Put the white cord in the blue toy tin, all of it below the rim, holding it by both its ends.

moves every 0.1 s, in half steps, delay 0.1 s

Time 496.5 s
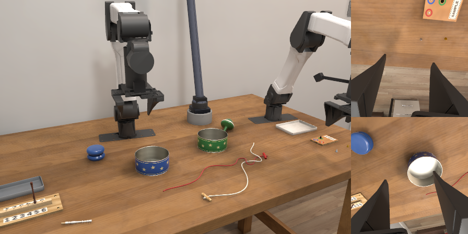C521 R470581464500600502596500529075 L622590472499600501596501529075

hold
R508502494500494500500 L492500500500504500500
R523502481500484500493 L480502499500510500500
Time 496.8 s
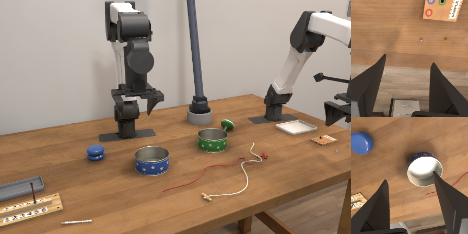C521 R471581463500600502596500529075 L622590472499600501596501528075

R544504463498470500500 L461506501500518500500
R565508443497454497494 L441506499498528500497
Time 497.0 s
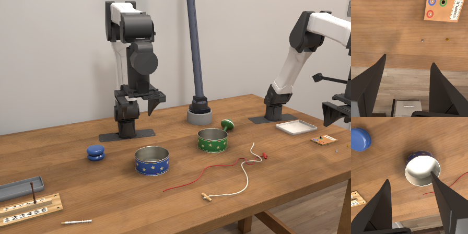C521 R473581461500600502594500535068 L620591472499600501597501525075

R580512428497442497500 L427504497498534500500
R591514418497436497494 L418504497498538500500
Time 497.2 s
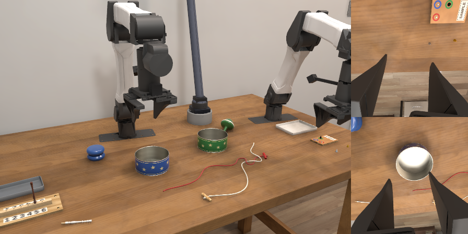C521 R480582456501600501586499550062 L613592472499600501599501515072

R598520416494432499500 L416504499498540500500
R597528420494432499494 L414506500498542500500
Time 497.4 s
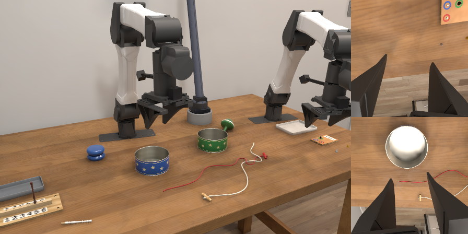C521 R489583447501600500573499568056 L605592472499600501600501502072

R596534424496432499500 L414504500498542500500
R596538422496432499495 L412504498498542500497
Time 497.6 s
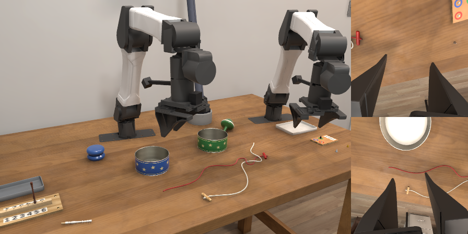C521 R498586440502600498555500583050 L596593472499600501599501488072

R592546423494432501500 L414504499499540498500
R589554428494432501495 L413506496499540498500
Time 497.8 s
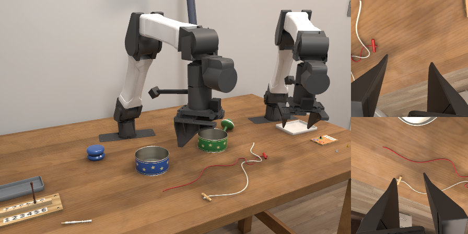C521 R507589432503600497535502594045 L588594472499600501597501474069

R583564435496434501500 L413510496498540500500
R576570438496438501500 L416510499498538500500
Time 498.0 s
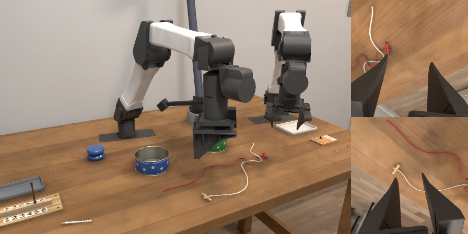C521 R516595425504600496513504599040 L579594471499600500592501461069

R559564448495446503500 L430508500500532498500
R539552464496460501500 L448506496500524500500
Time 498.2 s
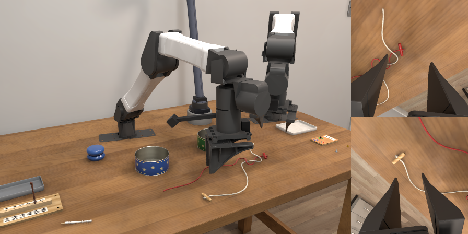C521 R523601419504600495492505600040 L571595472500600500587500450069

R523532481498476501500 L468504495500516500500
R512516491498490500497
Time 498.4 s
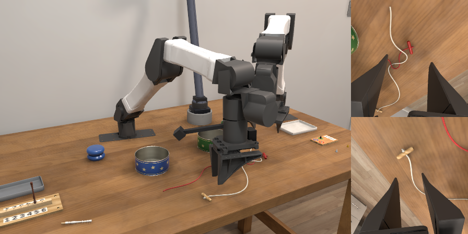C521 R526606417504600495480506598040 L566595471499600500583501444069

hold
hold
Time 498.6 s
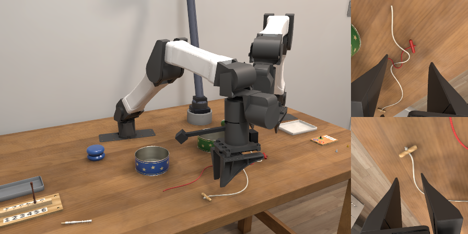C521 R527606416505600494478507597037 L565595471500600500582501443069

R502506500501498502500
hold
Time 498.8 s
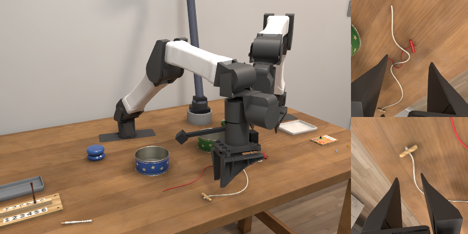C521 R527606416505600494478507597037 L565595471500600500582500442069

hold
hold
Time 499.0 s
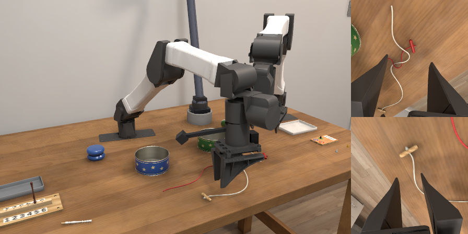C521 R527607416504600494478506597037 L565595471499600500582500442069

R497524503501498502497
R494544507505498505493
R493556511509496506500
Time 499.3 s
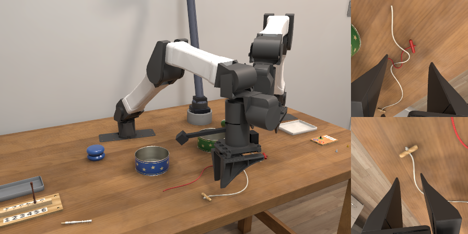C521 R526608416504600494478506597034 L565595471499600500582500442069

R497550505507496506500
R501540504
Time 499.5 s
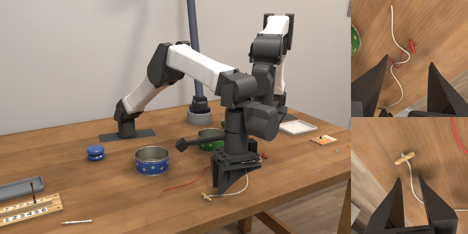C521 R525613417502600498477503597030 L565595471499600500582500442069

R500532502503498503500
R498526501504498501470
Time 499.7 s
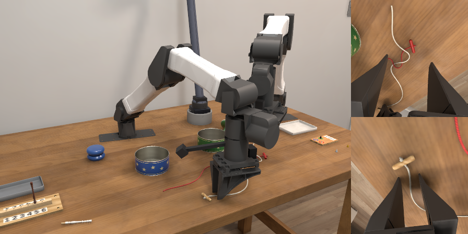C521 R526616417501600498476502597030 L565595471499600500582500442069

hold
hold
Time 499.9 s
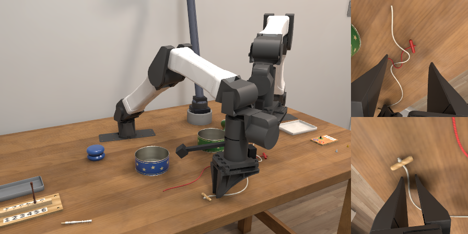C521 R525616418500600501476499597008 L565595471499600500582500442069

hold
hold
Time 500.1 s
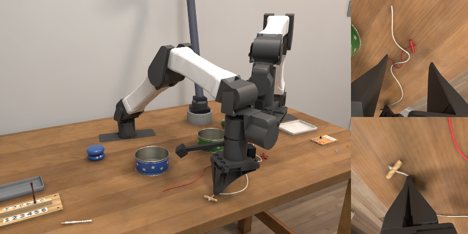C521 R525616418500600501476499597000 L565595471499600500582500442069

hold
R503512488496498501500
R500496484494498499500
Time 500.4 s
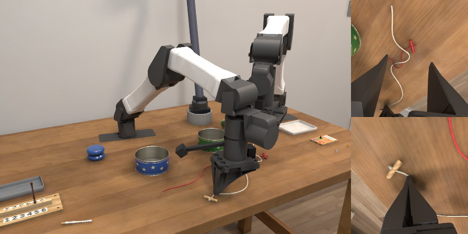C521 R525616418500600501476499597000 L565595471499600500582500442069

R489474477491500496500
R484450472489500495500
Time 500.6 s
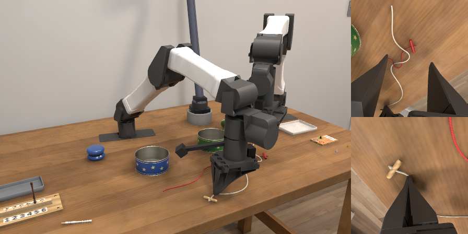C521 R524616418500600500476500597000 L565595471499600500582500442069

R473434465487498493500
R466434459485498492500
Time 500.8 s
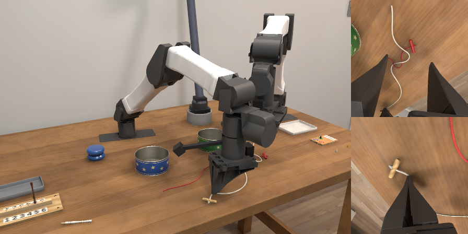C521 R523613416501600498476502597000 L565595471499600500582500442069

R459440456485500494500
R455448455489500495500
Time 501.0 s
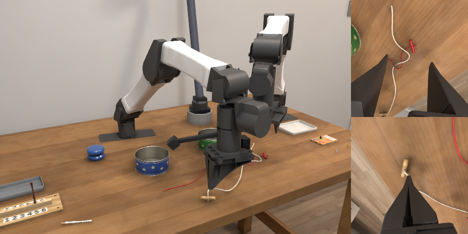C521 R520607412503600494475506597000 L565595471499600500582500442069

R453456456491500496500
R452460458491498496500
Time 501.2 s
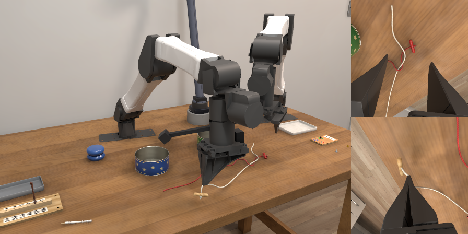C521 R515603408505599490475511596000 L565595471499600500582500442069

R459464466491498496500
R467470474493500496500
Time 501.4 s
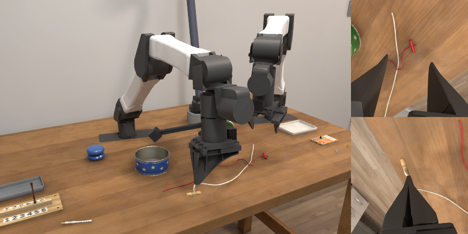C521 R511600404506599488475513596000 L565595471499600500582500442069

R481480483495500497500
hold
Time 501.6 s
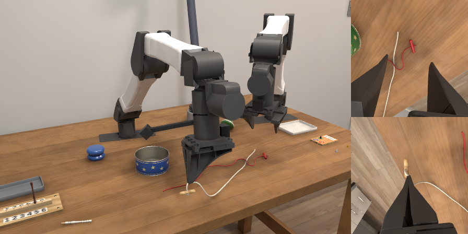C521 R507597401506599486475515596000 L565595471499600500582500442069

hold
hold
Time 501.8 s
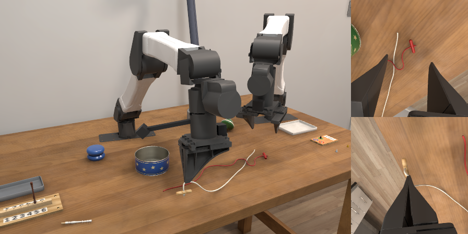C521 R506597400507599485475516596000 L565595471499600500582500442069

hold
hold
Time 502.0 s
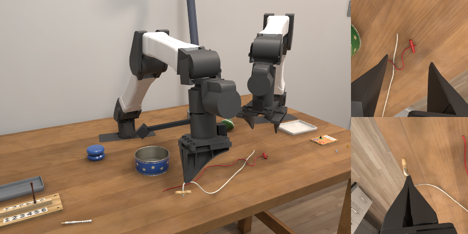C521 R506597400506599485475516596000 L565595471499600500582500442069

hold
R495480497495502497500 L488504489498500500495
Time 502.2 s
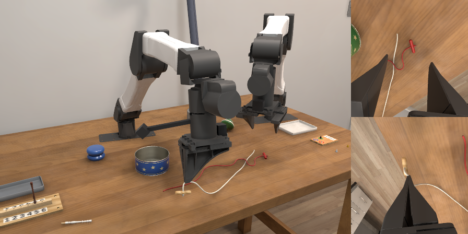C521 R506597400506599485475516596000 L565595471499600500582500442069

R485466494491506496500 L477506476496502501489
R473448494487508493500 L465508463493502503500
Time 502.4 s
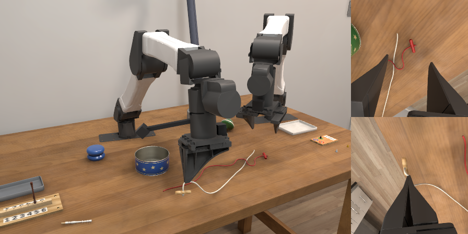C521 R506596400507599485476517596000 L565596470499600499582500443064

R463438491485512492500 L457512453491502504494
R459430490483514492500 L453516446488500506500
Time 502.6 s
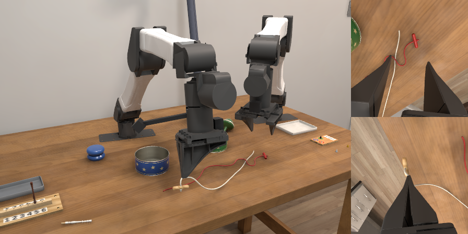C521 R503592400508598481478520595000 L562596467498600497581500442058

R463430491483514492500 L451518446488500506493
R467430492483514492500 L451522446488502506500
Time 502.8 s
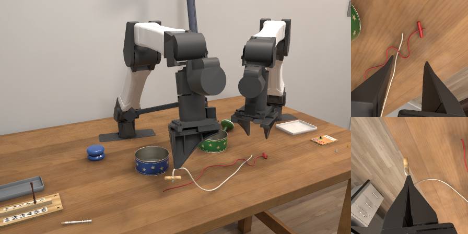C521 R499585399510596475483526595000 L557598462496600494581499442052

R469430493483514492500 L449528445488502506495
R475430494483514492500 L454530450488500506500
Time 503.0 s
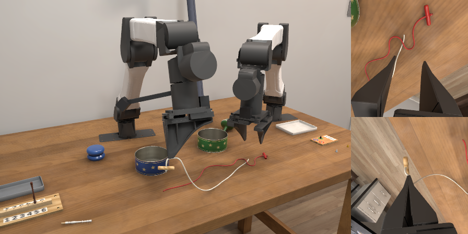C521 R496579398511595470488531594000 L552599457494599490581499441045

R478430497483512492500 L457530455490500506500
R482440498487510493500 L467526466493500504500
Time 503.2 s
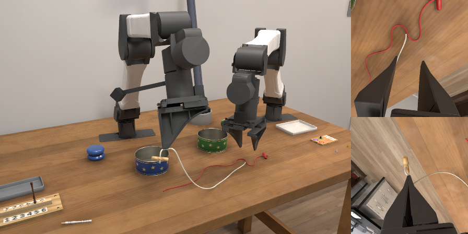C521 R494573397512593465493536593000 L548602452492599486581498441040

R488454499491508494500 L479522475493500503500
R492472500 L489512487
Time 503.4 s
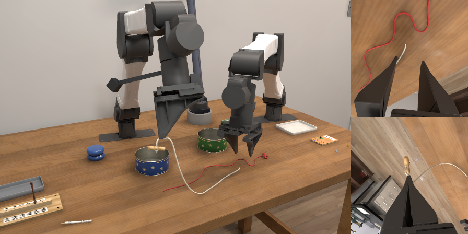C521 R492568397513591461497540592000 L545605448491598483581497441040

L493506494498500500497
R496490501
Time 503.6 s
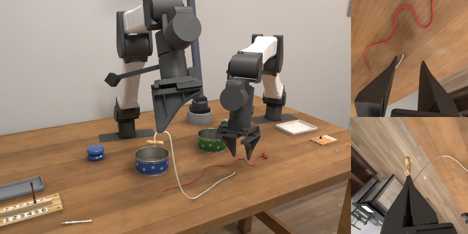C521 R492565397514590459499541591000 L544606446490598481581497441040

hold
hold
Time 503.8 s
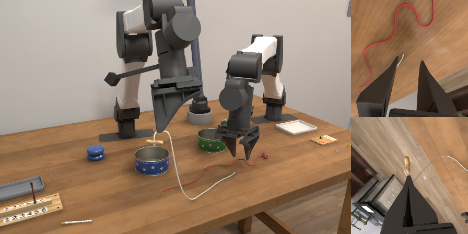C521 R492565397513590459499541591000 L543606446490598481581497441037

hold
hold
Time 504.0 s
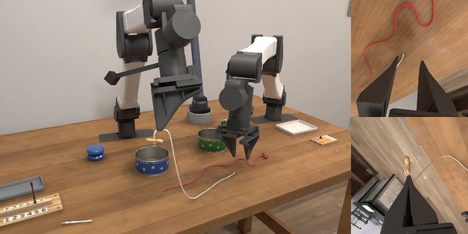C521 R492565397514590459499542591000 L543605446490598481581497441037

hold
hold
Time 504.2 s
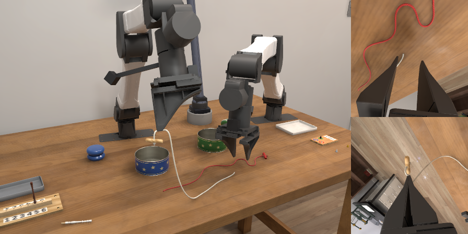C521 R492565397514590459499542591000 L543605446490598481581497441037

L484512490498506500497
L468520478494512501500
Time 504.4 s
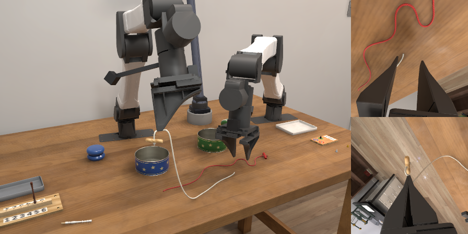C521 R492565397514590459499542591000 L543605446490598481581497441037

L463532473492516500500
L469538476490516500496
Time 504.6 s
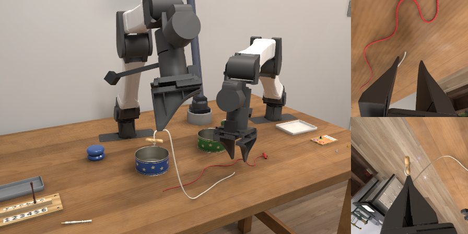C521 R492565397514590459499542591000 L540607444489597479578496438034

L478544479490516500500
L486544482490514500500
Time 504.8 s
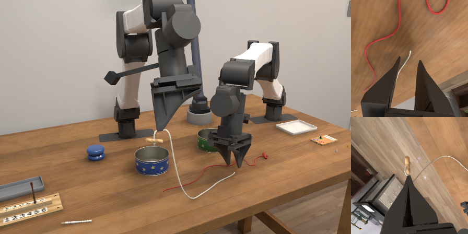C521 R492565397514590459499542591000 L537611442487597477575494434030

L492538490494512501500
L495530495496508499500
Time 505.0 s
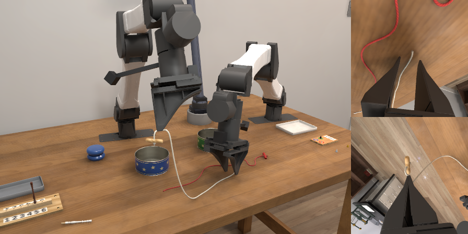C521 R492565397514590459499542591000 L536614440486596474572492431030

L497532495
L497532495498502500470
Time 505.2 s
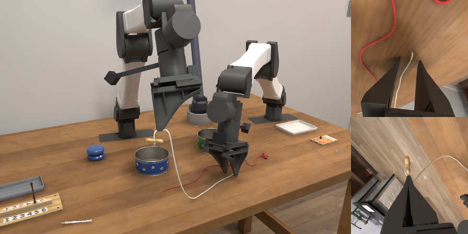C521 R492565397514590459499542591000 L535614440485595473570491429030

hold
hold
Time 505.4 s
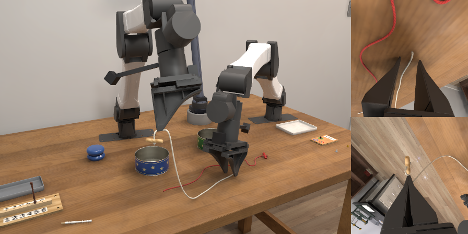C521 R492565397514590459499542591000 L535615440484595473570492429019

hold
hold
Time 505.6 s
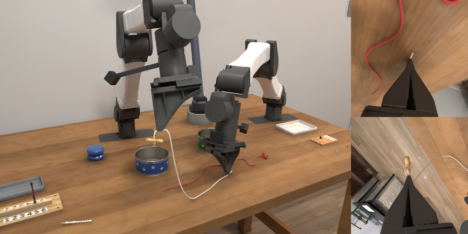C521 R492565397514590459499542591000 L534615441483595474569492428000

hold
R500486508499508494500 L505512489496494501500
R503476515501516486500 L501490486494486509500
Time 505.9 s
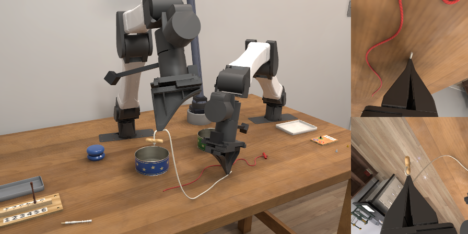C521 R492565397514590459499542591000 L534615441483595474569492428000

R497466532503526476500 L497454487492476519500
R496458551506532466500 L491412488489470530500
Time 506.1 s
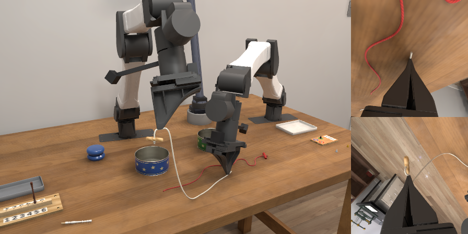C521 R492563398515590459505541591000 L534614440481594472572493431000

R487458565510538459500 L482374488487466540500
R477466571512540458500 L476356490488464544500
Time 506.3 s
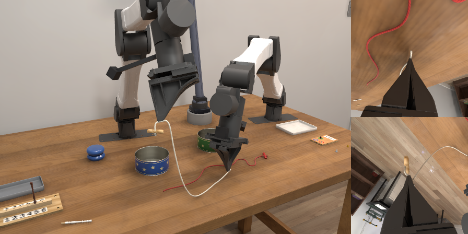C521 R492560402520589458519538590000 L534608439477592468579498439000

R473476574516540457500 L469356499493464546500
R475480574516540457500 L464366506497466547500
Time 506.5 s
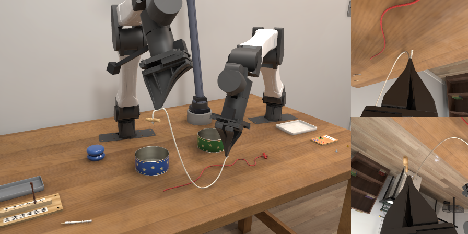C521 R490556409527587459537530588000 L532595438468587461585508449000

R477484575519540455500 L457374510502466546500
R476486577519538455500 L447382516506468545500
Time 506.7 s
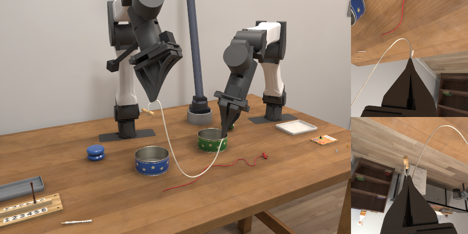C521 R487554416535585459552519583000 L528582439460580456589522459000

R476488579521538456500 L436386518510468543500
R478490579523538456500 L421396531512472544500
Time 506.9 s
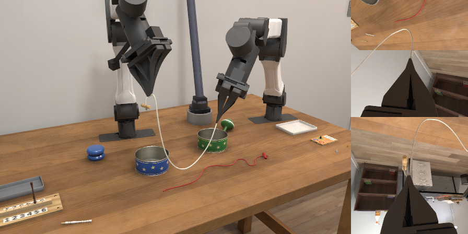C521 R485553424542582460565504576000 L523571440454575453589535470000

R479492579525536456500 L404410541515474542500
R482492578526534457500 L399436546520476539500
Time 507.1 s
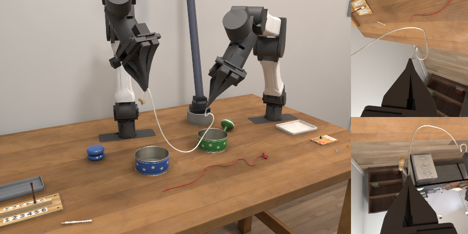C521 R482552432548578460574489567000 L516561442448570450585549481000

R485492574526530459500 L403454547520476538500
R486492569525526463500 L412472543517480533500
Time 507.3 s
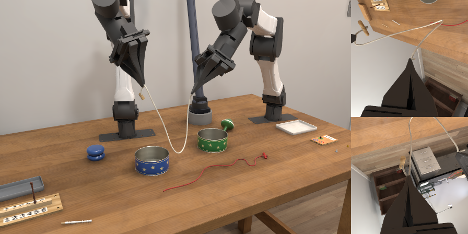C521 R480552439554574461578472556000 L506555446443566450579561491000

R490494559518518473500 L426486536511486523500
R493496548510508482500 L438488529505492513500
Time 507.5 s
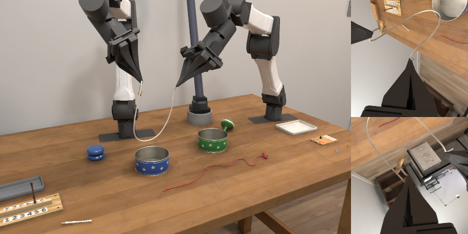C521 R479551445560570461578458546000 L497552451440562450571570501000

R496498536503502486500 L454488522502498509500
R498500526 L466490515499500506500
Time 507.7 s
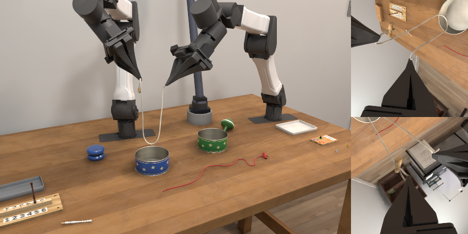C521 R478550450563567462577451541000 L490552454438561450568573505000

R500502516501500496500 L480498506
R500500508
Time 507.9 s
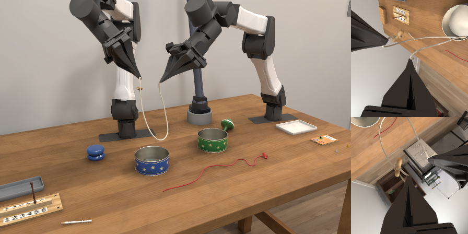C521 R478550452565565461576449541000 L487550456437559450566575505000

hold
hold
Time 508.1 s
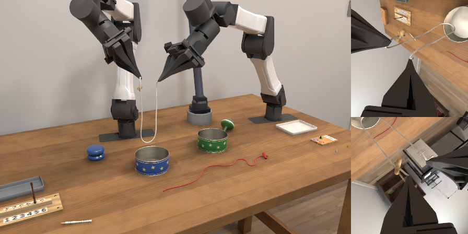C521 R478551453565565461575449541000 L487550456437559450566575505000

hold
hold
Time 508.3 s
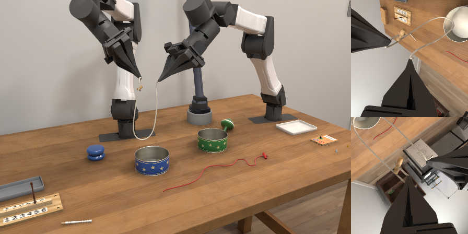C521 R478551453565565462575449541000 L487550456437559450566575505000

hold
hold
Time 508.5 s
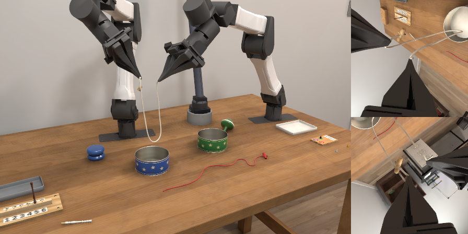C521 R478551453565565462575449541000 L487550456437559450566575505000

hold
hold
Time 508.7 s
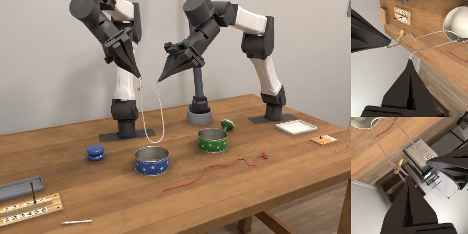C521 R478551453565565462575449541000 L487550456437559450566575505000

hold
hold
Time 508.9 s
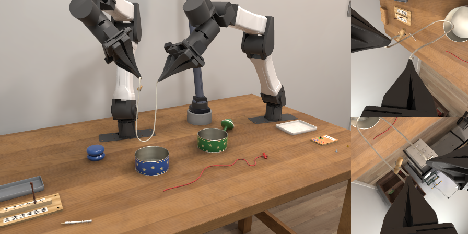C521 R478551453565565462575449541000 L487550456437559450566575505000

hold
hold
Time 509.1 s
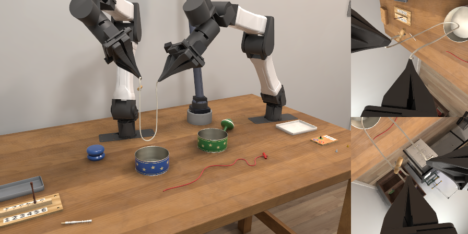C521 R478551453565565462575449541000 L487550456437559450566575505000

hold
hold
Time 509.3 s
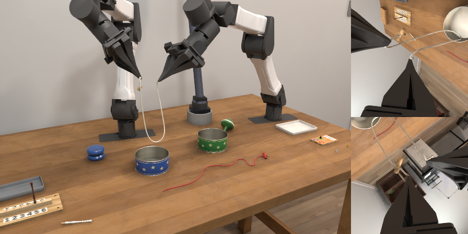C521 R478551453565565462575449541000 L487550456437559450566575505000

hold
hold
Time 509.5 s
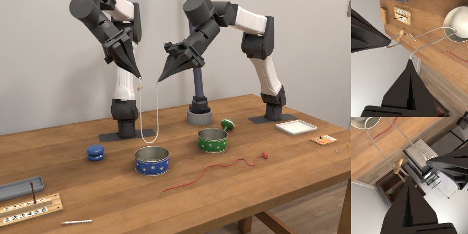C521 R478551453565565462575449541000 L487550456437559450566575505000

hold
hold
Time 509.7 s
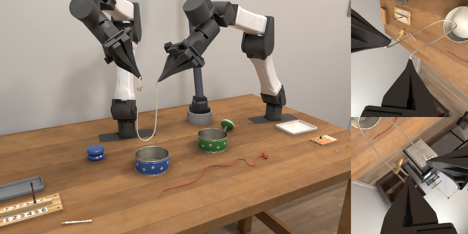C521 R478551453565565462575449541000 L487550456437559450566575505000

hold
hold
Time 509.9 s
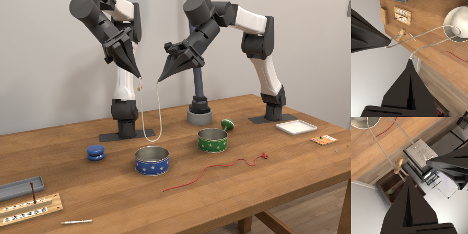C521 R478551453565565462575449541000 L487550456437559450566575505000

hold
hold
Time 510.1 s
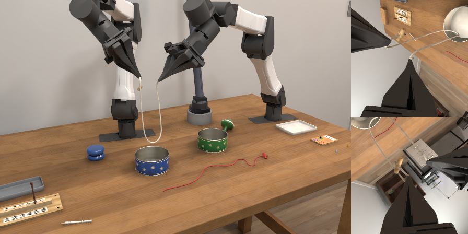C521 R478551453565565462575449541000 L487550456437559450566575505000

hold
hold
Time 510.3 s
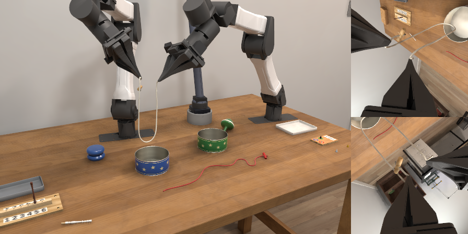C521 R478551453565565462575449541000 L487550456437559450566575505000

hold
hold
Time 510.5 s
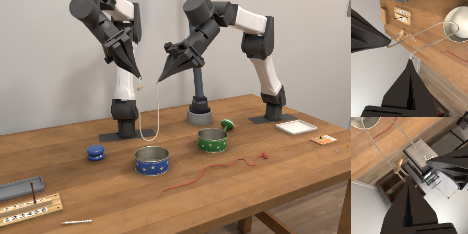C521 R478551453565565462575449541000 L487550456437559450566575505000

hold
hold
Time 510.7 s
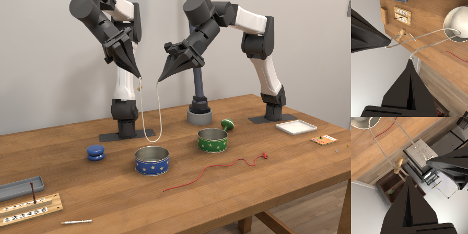C521 R478551453565565462575449541000 L487550456437559450566575505000

hold
hold
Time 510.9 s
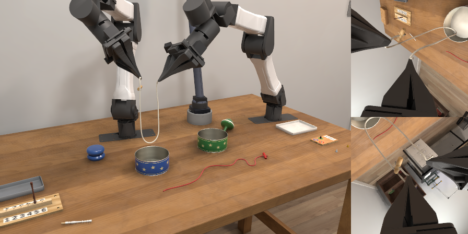C521 R478551453565565462575449541000 L487550456437559450566575505000

hold
hold
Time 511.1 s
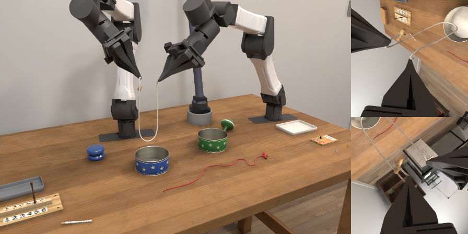C521 R478551453565565462575449541000 L487550456437559450566575505000

hold
hold
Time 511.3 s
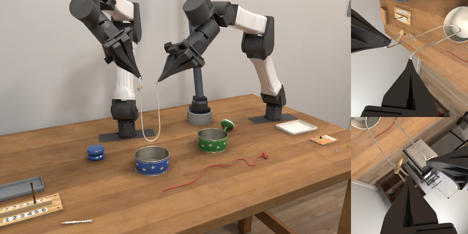C521 R478551453565565462575449541000 L487550456437559450566575505000

hold
hold
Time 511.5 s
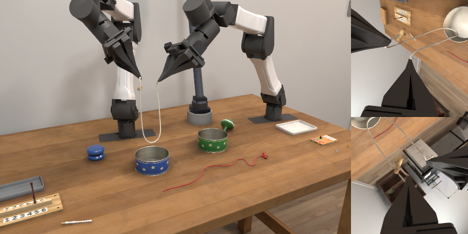C521 R478551453565565462575449541000 L487550456437559450566575505000

hold
hold
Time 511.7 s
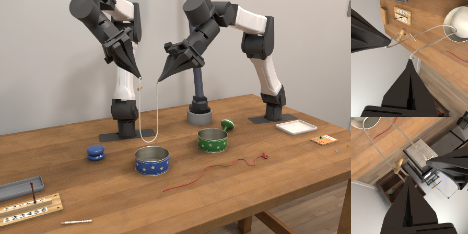C521 R478551453565565462575449541000 L487550456437559450566575505000

hold
hold
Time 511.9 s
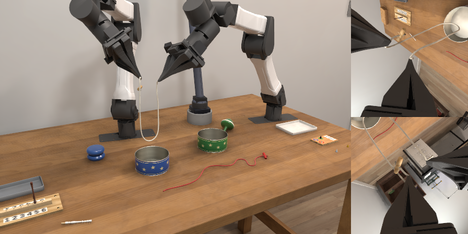C521 R478551453565565462575449541000 L487550456437559450566575505000

hold
hold
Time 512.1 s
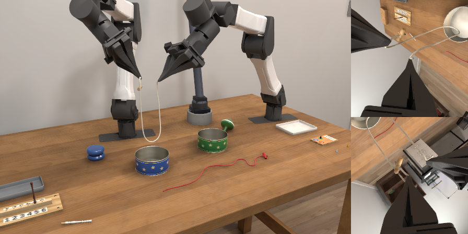C521 R478551453565565462575449541000 L487550456437559450566575505000

hold
hold
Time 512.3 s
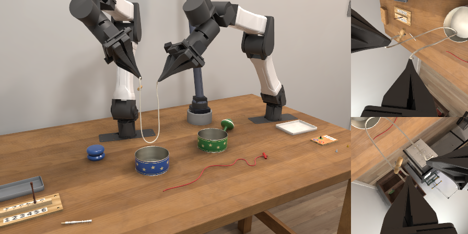C521 R478551453565565462575449541000 L487550456437559450566575505000

hold
R502512500504498501500 L494518492502500499500
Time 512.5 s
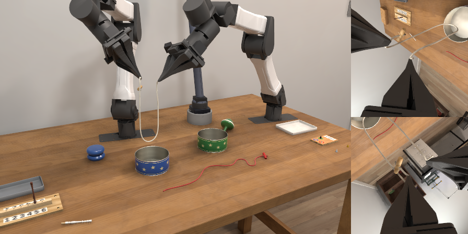C521 R478551453565565462575449541000 L487550456437559450566575505000

R503530497509496504500 L492532490505500497500
R502554492515496508500 L490554491508500494500
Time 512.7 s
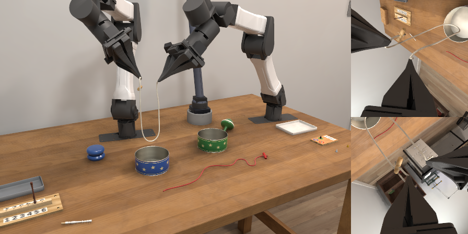C521 R478551453565566462575448541000 L487550455437559450566575505000

R504574491520494511500 L492570490510502492500
R503588495524494514500 L494584490512502491500
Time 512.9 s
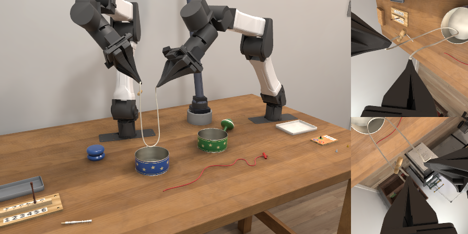C521 R478556452564569466576448539000 L486555454438561451567574507000

R503594497525494514500 L494594490515502489500
R502596499525494514500 L496598491517502490500
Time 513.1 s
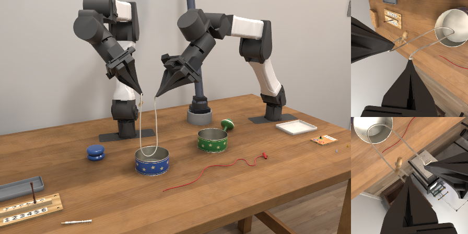C521 R478564452562574473577449537000 L485562454439565454569571509000

R504598499525494514500 L496600493517504490500
R504600501525494514500 L497600495515504489500
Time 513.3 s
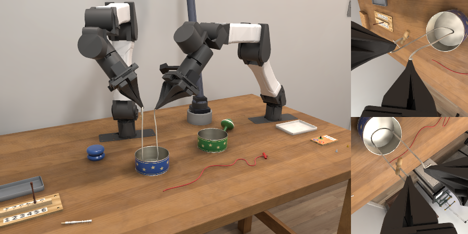C521 R479573452559579481579449534000 L484571453441569458572568512000

R501600502525494514500 L499598498515502489500
R500594502524494514500 L499592498515502489500
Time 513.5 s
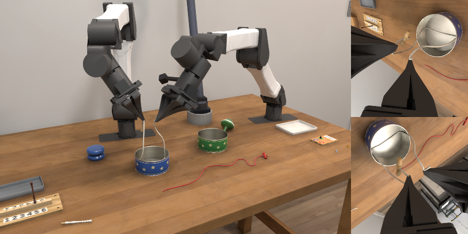C521 R479583452555583489581450532000 L484580452443573462574565515000

R500586502524494514500 L500586498513502489500
R500568502518494510500 L500570498510502492500
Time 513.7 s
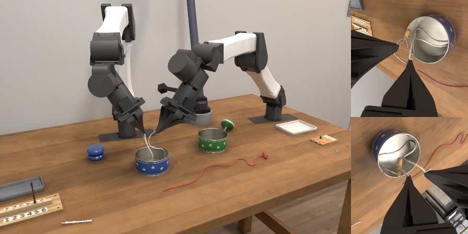C521 R479592452552586497582451530000 L484589452446577466577562517000

R500550502513496507500 L503550497510502494500
R500528502507498504500 L503526497
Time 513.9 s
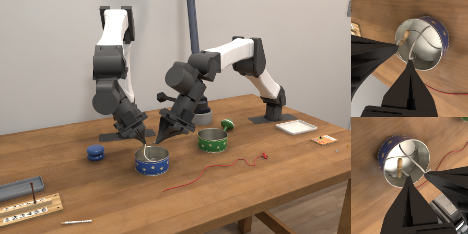C521 R479599452549587504583452528000 L484596452448580469579559519000

hold
hold
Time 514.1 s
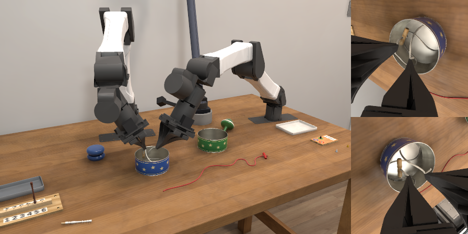C521 R479602452547588506584453528000 L484599452449581471579558520000

hold
hold
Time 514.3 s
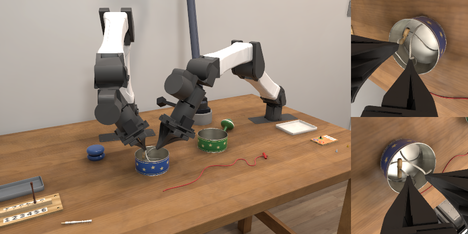C521 R479602452547588507584453528000 L484598452449581471579558520000

hold
hold
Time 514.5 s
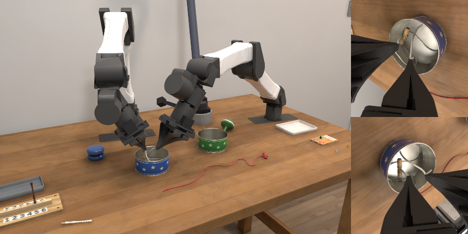C521 R479602452547588507584453527000 L484599452449581471579558520000

hold
hold
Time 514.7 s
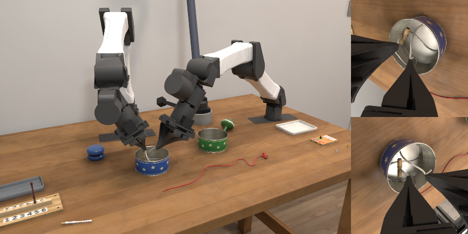C521 R479602452547588507584453527000 L484599452449581471579558520000

hold
hold
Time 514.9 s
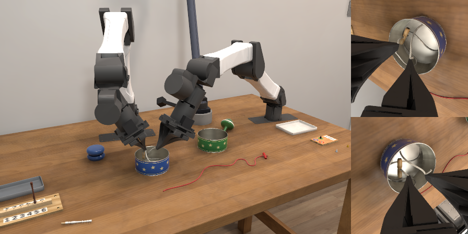C521 R479602452547588507584453527000 L484599452449581471579558520000

hold
hold
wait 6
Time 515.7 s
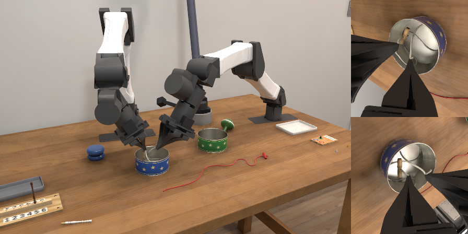C521 R479602452547588507584453527000 L484599452449581471579558520000

hold
hold
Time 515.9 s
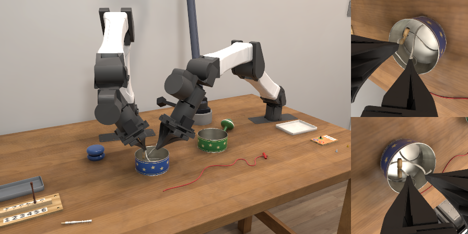C521 R479602452547588507584453527000 L484599452449581471579558520000

hold
hold
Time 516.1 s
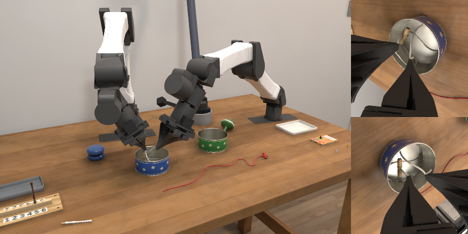C521 R479602452547588507584453527000 L484599452449581471579558520000

hold
hold
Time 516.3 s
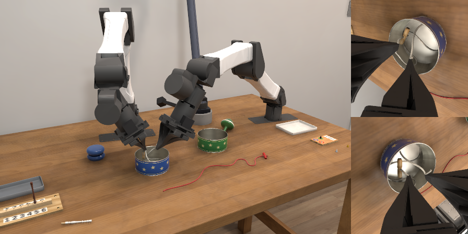C521 R479602452547588507584453527000 L484599452449581471579558520000

hold
hold
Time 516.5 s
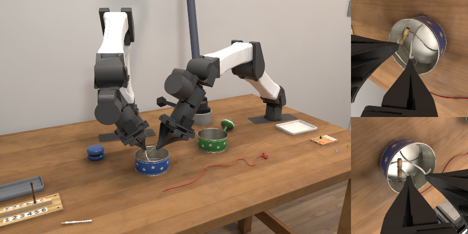C521 R479602452547588507584453527000 L484599452449581471579558520000

hold
hold
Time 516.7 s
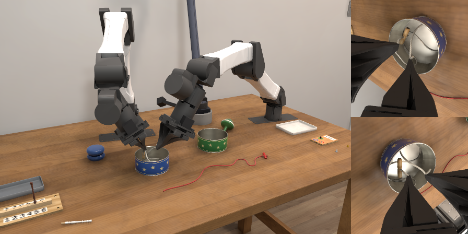C521 R479602452547588507584453527000 L484599452449581471579558520000

hold
hold
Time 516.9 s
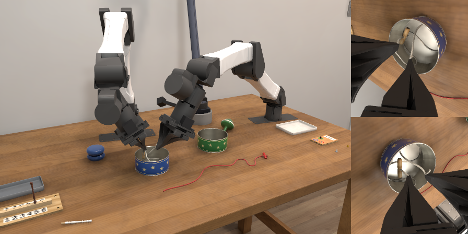C521 R479602452547588507584453527000 L484599452449581471579558520000

hold
hold
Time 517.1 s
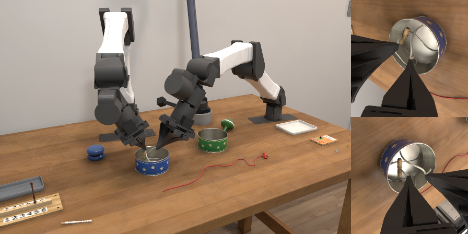C521 R479602452547588507584453527000 L484599452449581471579558520000

hold
hold
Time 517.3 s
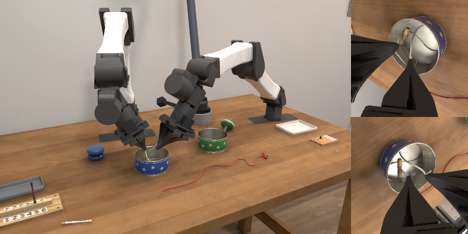C521 R479602452547588507584453527000 L484599452449581471579558520000

hold
hold
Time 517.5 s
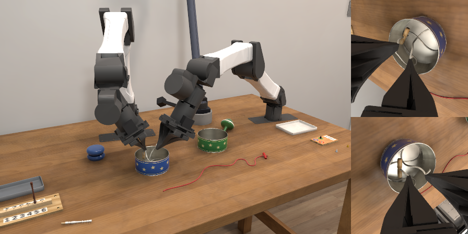C521 R479602452547588507584453527000 L484599452449581471579558520000

hold
hold
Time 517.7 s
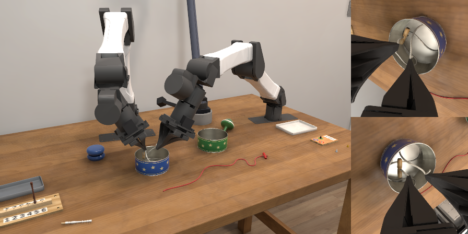C521 R479602452547588507584453527000 L484599452449581471579558520000

hold
hold
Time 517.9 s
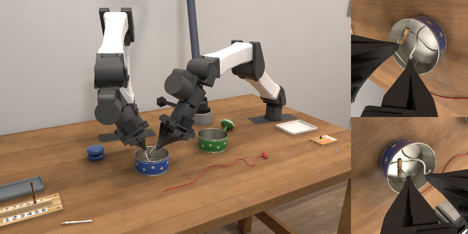C521 R479602452547588507584453527000 L484599452449581471579558520000

hold
hold
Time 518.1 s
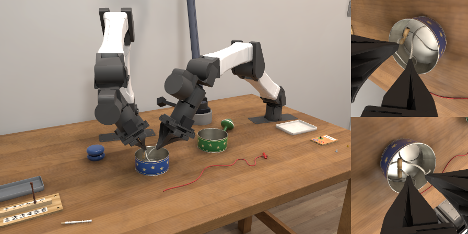C521 R479602452547588507584453527000 L484599452449581471579558520000

hold
hold
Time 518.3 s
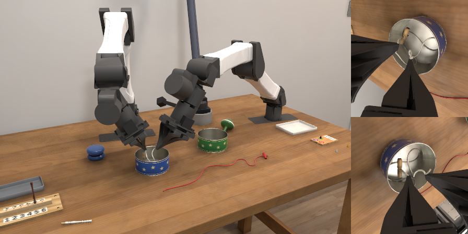C521 R479602452547588507584453527000 L484599452449581471579558520000

hold
R501522502500500502500 L501524506501500496500
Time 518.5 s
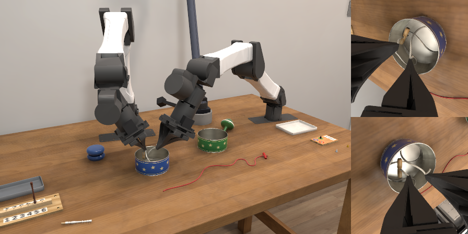C521 R479602452547588507584453527000 L484599452449581471579558520000

R503538507499500504500 L499540512501500494500
R502542509 L504544511
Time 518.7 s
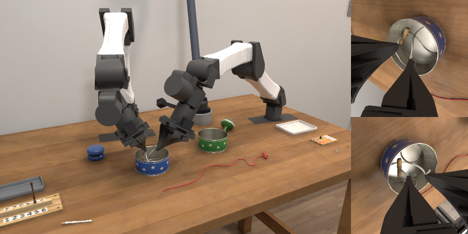C521 R479604452547588506584453528000 L484601453450581471580557520000

R501530504501500502513 L500526510501500496500
R500518500 L496506507
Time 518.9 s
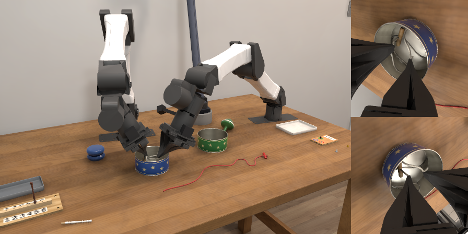C521 R479608453546588506584454528002 L484607454452583472581554521000

hold
hold
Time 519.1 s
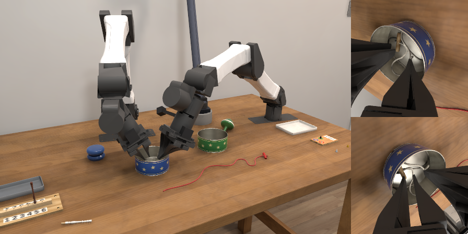C521 R479609453546589507584454528013 L484607454452583472582554520000

R500500502 L498496500
R494478501 L494498501
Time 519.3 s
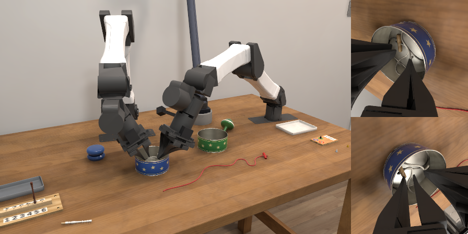C521 R479609453546589507584454528013 L484607454452583472582554520000

R484452496500500502521 L487502501
R463422489 L482508498500498500500
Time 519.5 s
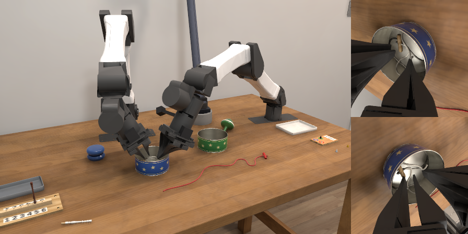C521 R479606453546589508584454527015 L484607455452583472582554520000

R444408487498502501530 L478512497500498498500
R432412490 L480516499
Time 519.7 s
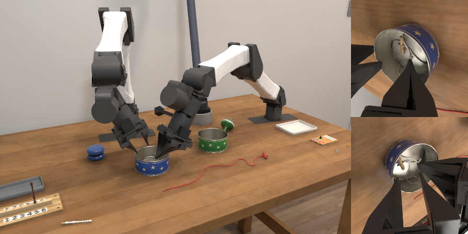C521 R475599452545589507585454527045 L482607454452583472581554521000

R435430495 L485516501501500496514
R457458500 L492514500
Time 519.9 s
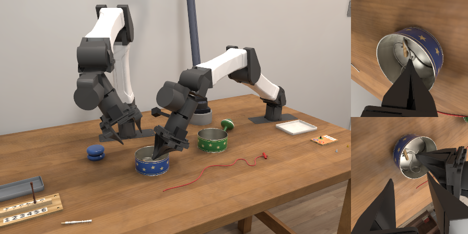C521 R468590451545589506585455527056 L480608454452583472582554520000

R481482502
R494496501 L500506502
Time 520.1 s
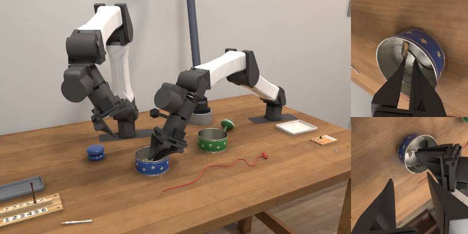C521 R465587451545589506585455527056 L479609454453583472582553520014

R498500500500498500518 L501500502
R499500498500498500500 L513480505
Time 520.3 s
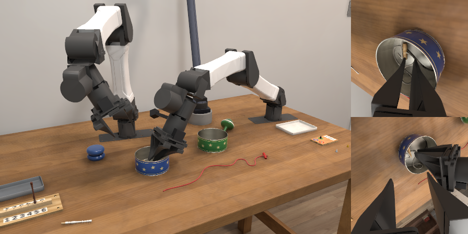C521 R464587451545589506585455527061 L479609454453583472582553520014

L524454512502500499520
L535420525
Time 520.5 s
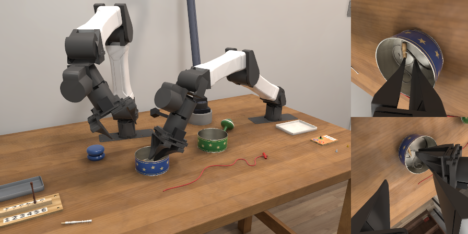C521 R464587451545589506585455527074 L480607454453584472582553521018

L546396531500500498530
L557388538501500496500
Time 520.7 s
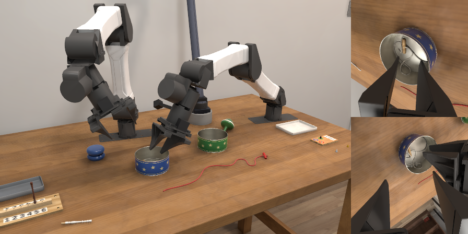C521 R464587451545589506585455527074 L484600457454585473583552521045

L562396543501500496518
L556422540
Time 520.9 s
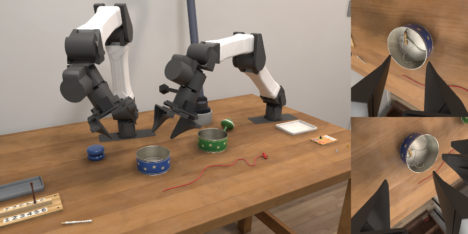C521 R464587451545589506585455527074 L489589461455585473583551521071

L543446535
L524474520
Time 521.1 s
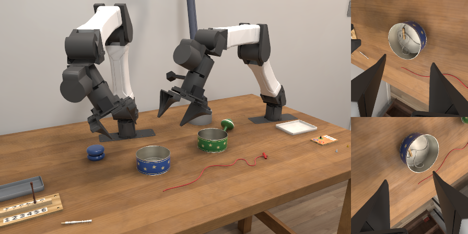C521 R464587451545589506585455527074 L494581465455585473583551521074

L512490509
hold
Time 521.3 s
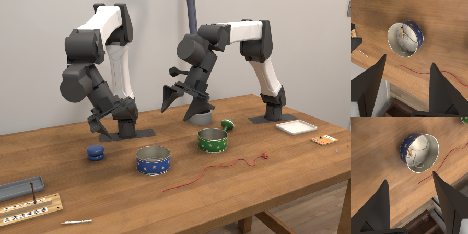C521 R464587451545589506585455527074 L496580466455586474584550522074

hold
hold
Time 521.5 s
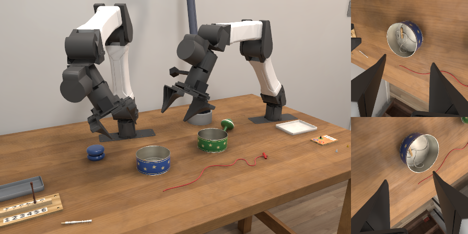C521 R464587451545589506585455527074 L496580466455586474584550522074

hold
L506494501
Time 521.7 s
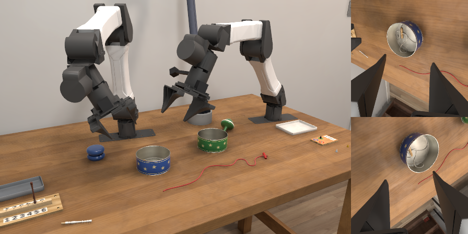C521 R464587451545589506585455527074 L496580466455586474584550522074

hold
hold
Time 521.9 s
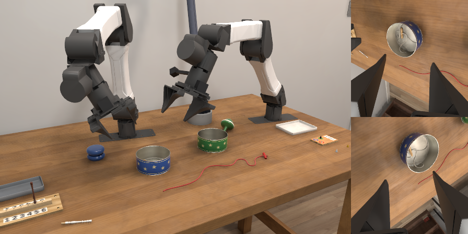C521 R464587451545589506585455527074 L496580466455586474584550522074

hold
hold
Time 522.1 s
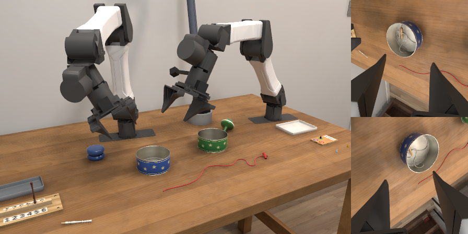C521 R464587451545589506585455527074 L496580466456586474584550522074

hold
hold
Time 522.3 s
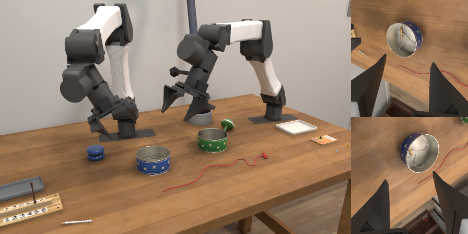C521 R464587451545589506585455527074 L496580466456586474584550522074

hold
hold
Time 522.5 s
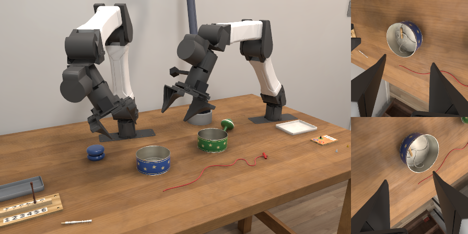C521 R464587451545589506585455527074 L496580466456586474584550522074

hold
hold
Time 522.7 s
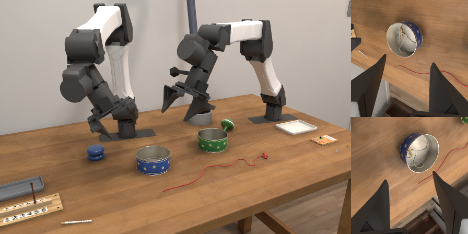C521 R464587451545589506585455527074 L496580466456586474584550522074

done
